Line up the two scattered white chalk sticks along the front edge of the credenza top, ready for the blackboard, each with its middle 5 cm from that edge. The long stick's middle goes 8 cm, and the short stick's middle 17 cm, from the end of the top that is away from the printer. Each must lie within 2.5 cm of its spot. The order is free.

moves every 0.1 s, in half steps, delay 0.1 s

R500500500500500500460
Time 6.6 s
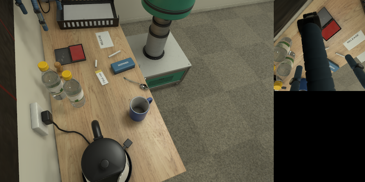C560 R420616386500600500465500594128e490457451

R515512500500498500460
R537532497500496500460
R555554496500492500500
R563568496500490500460
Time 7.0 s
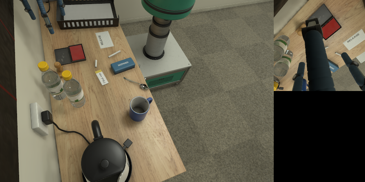C560 R425621386500600500463500593098e491457450

R565576495500488500460
R565580495498488501500
R561584496498488501500
R557582495500488500500
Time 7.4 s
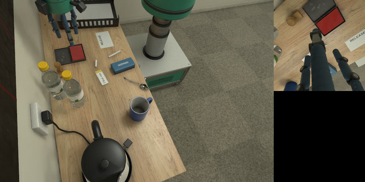C560 R440638385500600500455500589055e492462444

R553582497500488500500
R549582498498488499500
R541568498498490499500
R530550497500492500500
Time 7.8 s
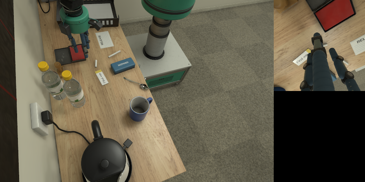C560 R451656384500600500447500585048e492471435

R518528497
R506510500498498501500
R501500502
hold
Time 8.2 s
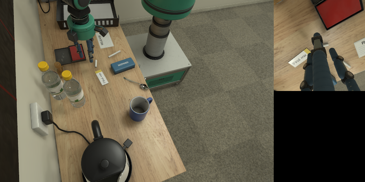C560 R454662384500600500444500583048e492475431

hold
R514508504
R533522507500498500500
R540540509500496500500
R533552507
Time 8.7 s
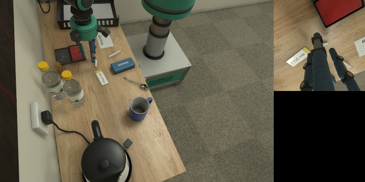C560 R458664385500600500444500583048e493476430

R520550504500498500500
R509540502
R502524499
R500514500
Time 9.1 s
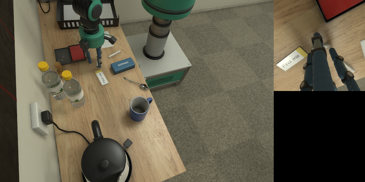C560 R463675386500600501442499582048e492483425

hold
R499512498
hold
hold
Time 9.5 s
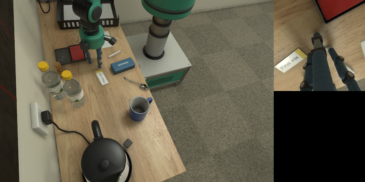C560 R462675386500600502442498582048e492484425

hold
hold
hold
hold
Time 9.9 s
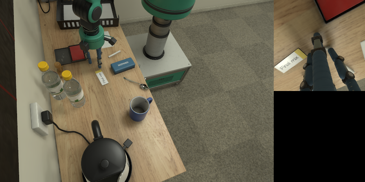C560 R462675386500600502442498582048e492484425

hold
R501496496
R501482496
R500474500
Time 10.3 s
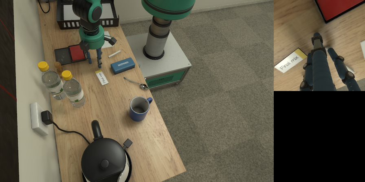C560 R462675386500600502442499582047e492483425

R499472504
R501484502
hold
hold
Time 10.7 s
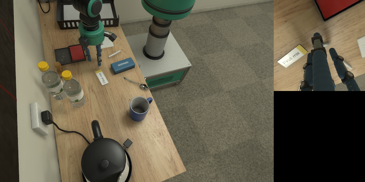C560 R463670386500600500442500582048e493479428

hold
R510510505500496500500
R521522508500494500500
R516526506
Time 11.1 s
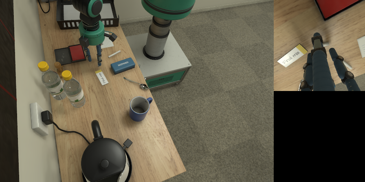C560 R463671387500600500441500581048e493480427

R506522500
R500516500
R501508502
hold
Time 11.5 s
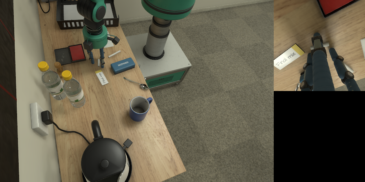C560 R465676387500600500440500580048e493483425

hold
R502500499
hold
R500500500500500500468
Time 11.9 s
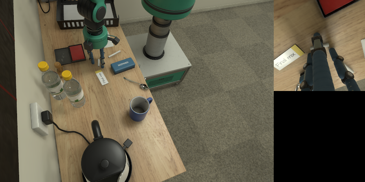C560 R466676387500600500440500580048e493483425

hold
hold
hold
hold
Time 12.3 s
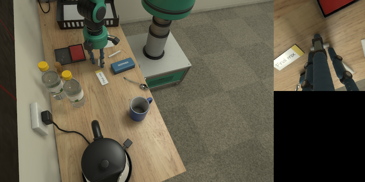C560 R466676387500600500440500580032e493483425

hold
hold
hold
R501470498
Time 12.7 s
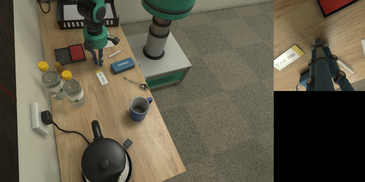C560 R466676387500600500440500580018e493483425

R505442494
R512426486
R517434478
R512458484
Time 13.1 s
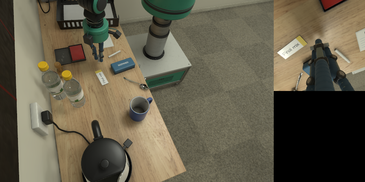C560 R467664385499600500440500580018e497476429

hold
hold
hold
R500498500
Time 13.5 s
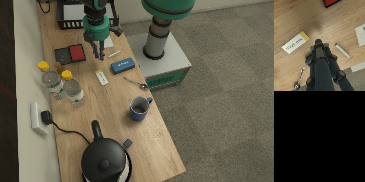C560 R469661384500600500440500580018e500472430

hold
R500498500
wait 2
R500498500
hold
R510494484
R532484459500498500500
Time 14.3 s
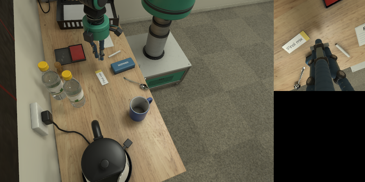C560 R468661384500600500440500580018e500472430

R552476436500496500500
R563472423500496500500
R565470418499494498500
R565468416499494498500
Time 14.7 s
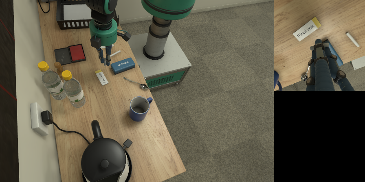C560 R478656371499600500438499579018e509471425

R565468418499494498500
R567468415499494498500
R567470415499494498500
R565470416498494499500
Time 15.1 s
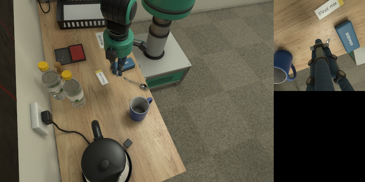C560 R493649353499600501435499576018e520470420

R565472416498492499500
R565470416499492498500
R567474415499494498500
R567478415499494498500
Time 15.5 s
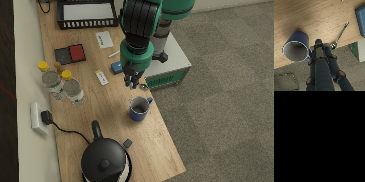C560 R508643334500600501431499572018e529472414

R567478415498494499500
R569484415498494499500
R567494415498494501500
R565514418500494500500
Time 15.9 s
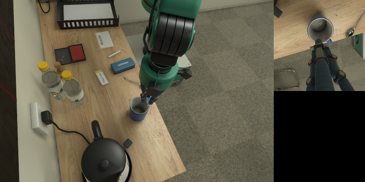C560 R523638315500600500427500569018e538477406

R556542429499494498500
R540574446498494499500
R526596467498494499500
R515604481
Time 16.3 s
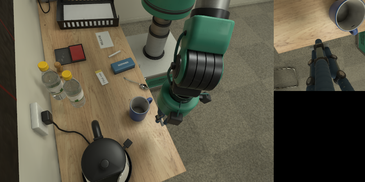C560 R535647300499600501424499565018e544490396

R508600491498498499500
R503588497
R500568500
R498548501
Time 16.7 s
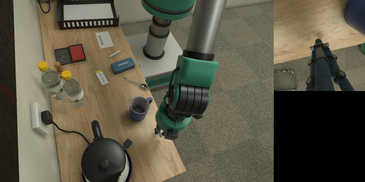C560 R538669297500600502423499564018e545506388

R498528501
R499516502
R499506502
R500502500498500501500
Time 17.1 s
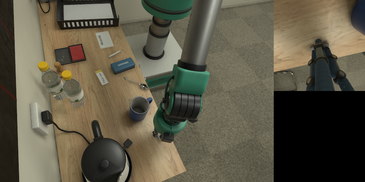C560 R537676297500600501423500564018e545512386

R500500500
hold
hold
hold
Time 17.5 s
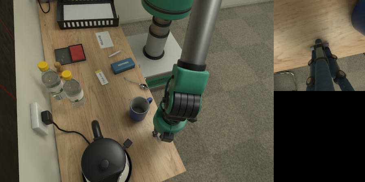C560 R537677297500600500423500564018e545511386

hold
R501500502
hold
hold
hold
R500500500500500500530
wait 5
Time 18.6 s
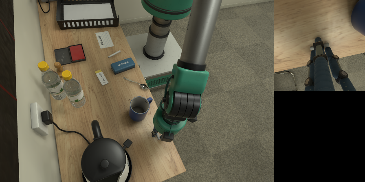C560 R537677297500600500423500564036e545511386

hold
hold
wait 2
R501466502
R501430504
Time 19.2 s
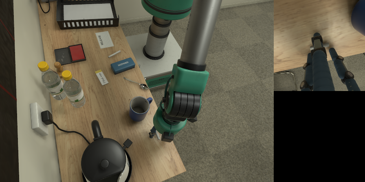C560 R537676297500600500423500564048e545511386

R505404509
R510402520
R518408540502502499500
R527422563502504499500
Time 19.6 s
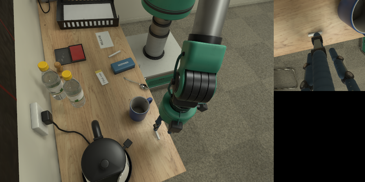C560 R539656300500600499423501564048e546497393

R535452581502504499500
R538476593502504499500
R532498601502504499500
R523510604502504499500
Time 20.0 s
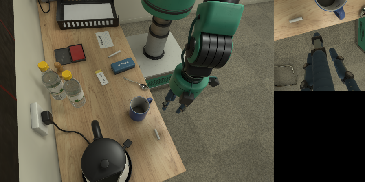C560 R546647319500600499425501566048e550480404

R502514606504504499500
R480516602504504499500
R460518597502504499500
R446518593502504501500
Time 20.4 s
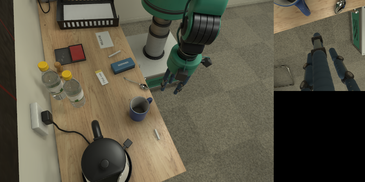C560 R545650341500600499427501569048e550472413

R437516583502506501500
R429516576
R421516572502504499500
R419518570500504500500
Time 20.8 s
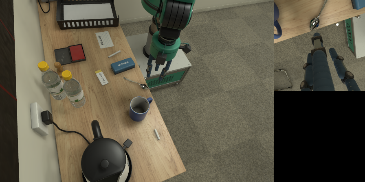C560 R530654359500600500430501571048e541468419

R418516566501504502500
R415516565502504501500
R415516565502504501500
R415516565501504502500
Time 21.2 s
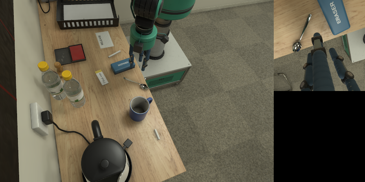C560 R512658374501600500432501573048e529468424

R417516564501504504500
R415516565501504504500
R416514563501504502500
R422514559501504502500
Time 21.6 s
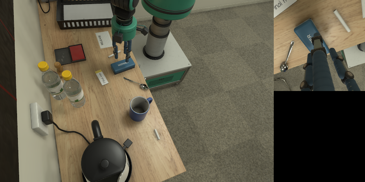C560 R493662389501600499434501575048e515468429

R439514547
R459508531
R477502515
hold
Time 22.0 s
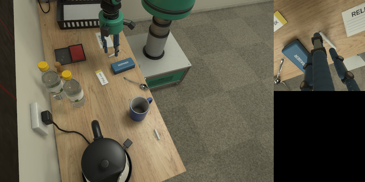C560 R481664398501600499435501576048e505470434

hold
hold
hold
hold
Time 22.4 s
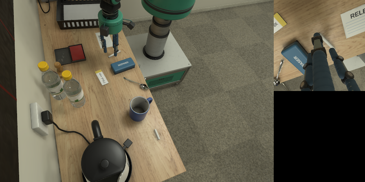C560 R481664398500600500435500576048e505470434

R506510521
R510524539
R509538537
R507546523
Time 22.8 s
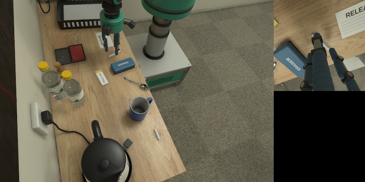C560 R482668403500600500435500576048e504471435

R503540511
R501528504
R500518500
R500510500
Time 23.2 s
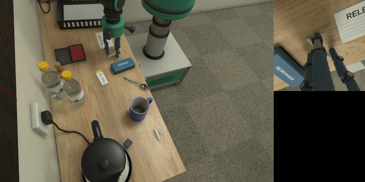C560 R483676405500600500435500576048e501477431

hold
hold
hold
R501500502500500500468
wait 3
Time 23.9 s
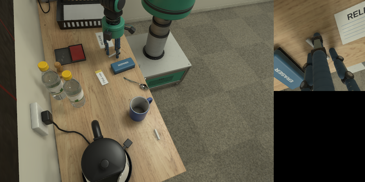C560 R483677405500600500435500576048e500479431

hold
hold
hold
hold
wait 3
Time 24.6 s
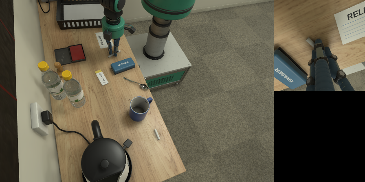C560 R483677405500600500435500576018e500479431

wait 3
R501470498
R504440493
R509426483
R512434476
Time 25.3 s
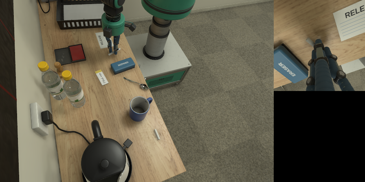C560 R483670405500600500435500576018e503473434

R507460481
hold
R500500500
R500498500
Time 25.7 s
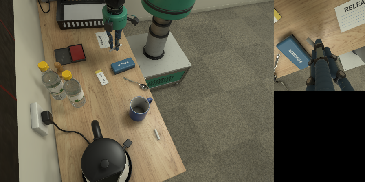C560 R485661401500600500435500576018e508467437

hold
hold
R500500500
hold
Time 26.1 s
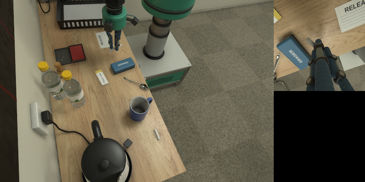C560 R485661401500600500435500576018e508467437

hold
R500500500
hold
hold
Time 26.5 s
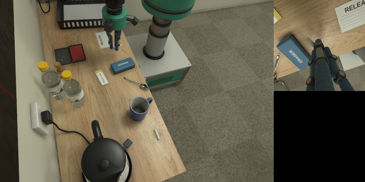C560 R485661401500600500435500576018e508467437

R514492471500496500500
R529484437500492500500
R538478418500486500500
R540474411500480500500
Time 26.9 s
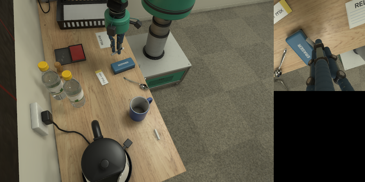C560 R489659392500600500432500573018e511467434

R542474408499476498500
R543476406499472498500
R543476408499472498500
R543476408498472499500
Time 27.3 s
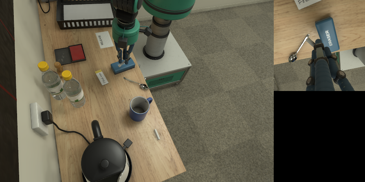C560 R498654372500600501419499559018e520467428

R541476406498472499500
R542476408499472498500
R543474408499470498500
R544476410499470498500
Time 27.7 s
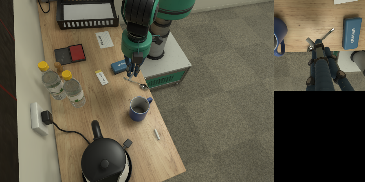C560 R508648351500600501408499540018e527469421

R542478408498472501500
R542480408498472501500
R543482408499472498500
R542486404499472498500
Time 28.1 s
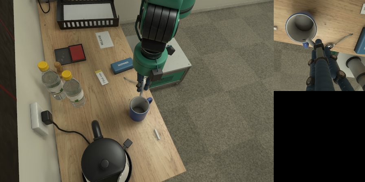C560 R517643331499600501402499519018e534473414

R543494406498472499500
R545498407498472499500
R543506406498474499500
R543516406498472501500
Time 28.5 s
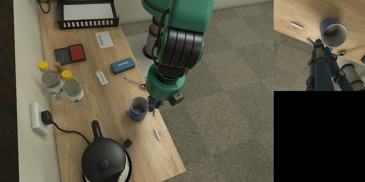C560 R527642309500600501400500497018e539481404

R540530411498472501500
R539544415498472499500
R535556421498474499500
R533564428498478499500
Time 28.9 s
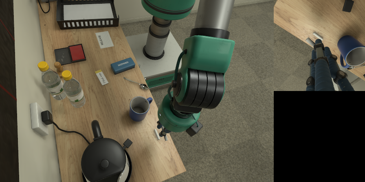C560 R536650290500600501403500476018e544497393

R531572435498484499500
R524578447496490499500
R516576464496496501500
R510566478
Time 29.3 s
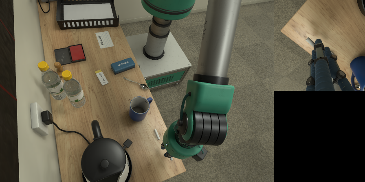C560 R542666277500600501406500465018e548518382

R503550489
R499534498
R499518502498500499500
R500510500
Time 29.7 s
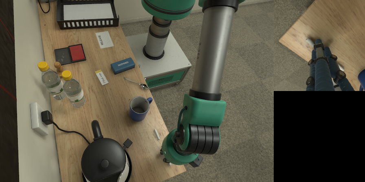C560 R543676275500600501406500465018e549529379

Re498488494
hold
hold
hold
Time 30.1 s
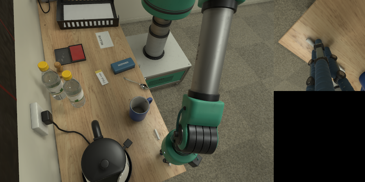C560 R543677275500600500406500465018e548529379

hold
R499500502500500500530
hold
R500500500
hold
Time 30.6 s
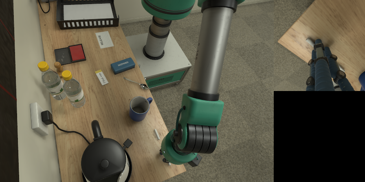C560 R543677275500600500406500465021e548529379

hold
hold
R500496500
R500474500
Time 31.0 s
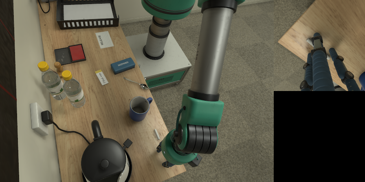C560 R543677275500600500406500465048e548529379

R500446500500500500540
R500424500500500500540
R501414502500500500540
R500410506500500500540
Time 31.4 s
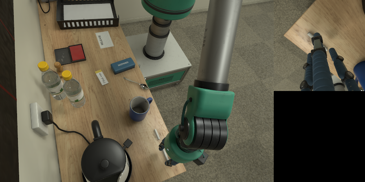C560 R543664275500600500406500465048e548521381

R502410512502500499540
R501418525502500499540
R502424535502500499540
R504440541
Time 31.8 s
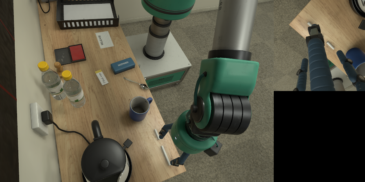C560 R543646279500600499406500465094e549506386

R504460534
R502482522502500501500
hold
R500500500
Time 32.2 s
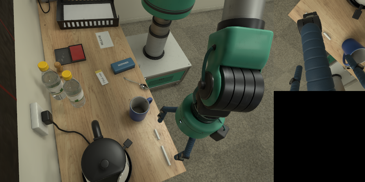C560 R544638285500600499406500465128e549494392

hold
hold
hold
hold
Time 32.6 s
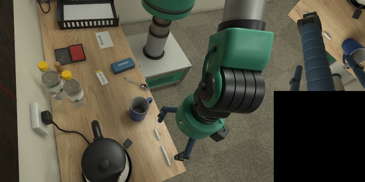C560 R544638285500600500406500465128e549495392

hold
hold
hold
hold
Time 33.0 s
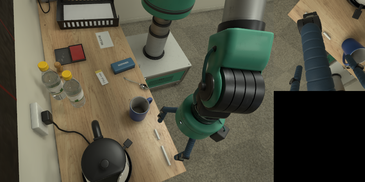C560 R544638285500600500406500465128e549495392

hold
hold
hold
hold
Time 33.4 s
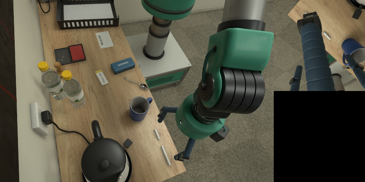C560 R544638285500600500406500465128e549495392

done
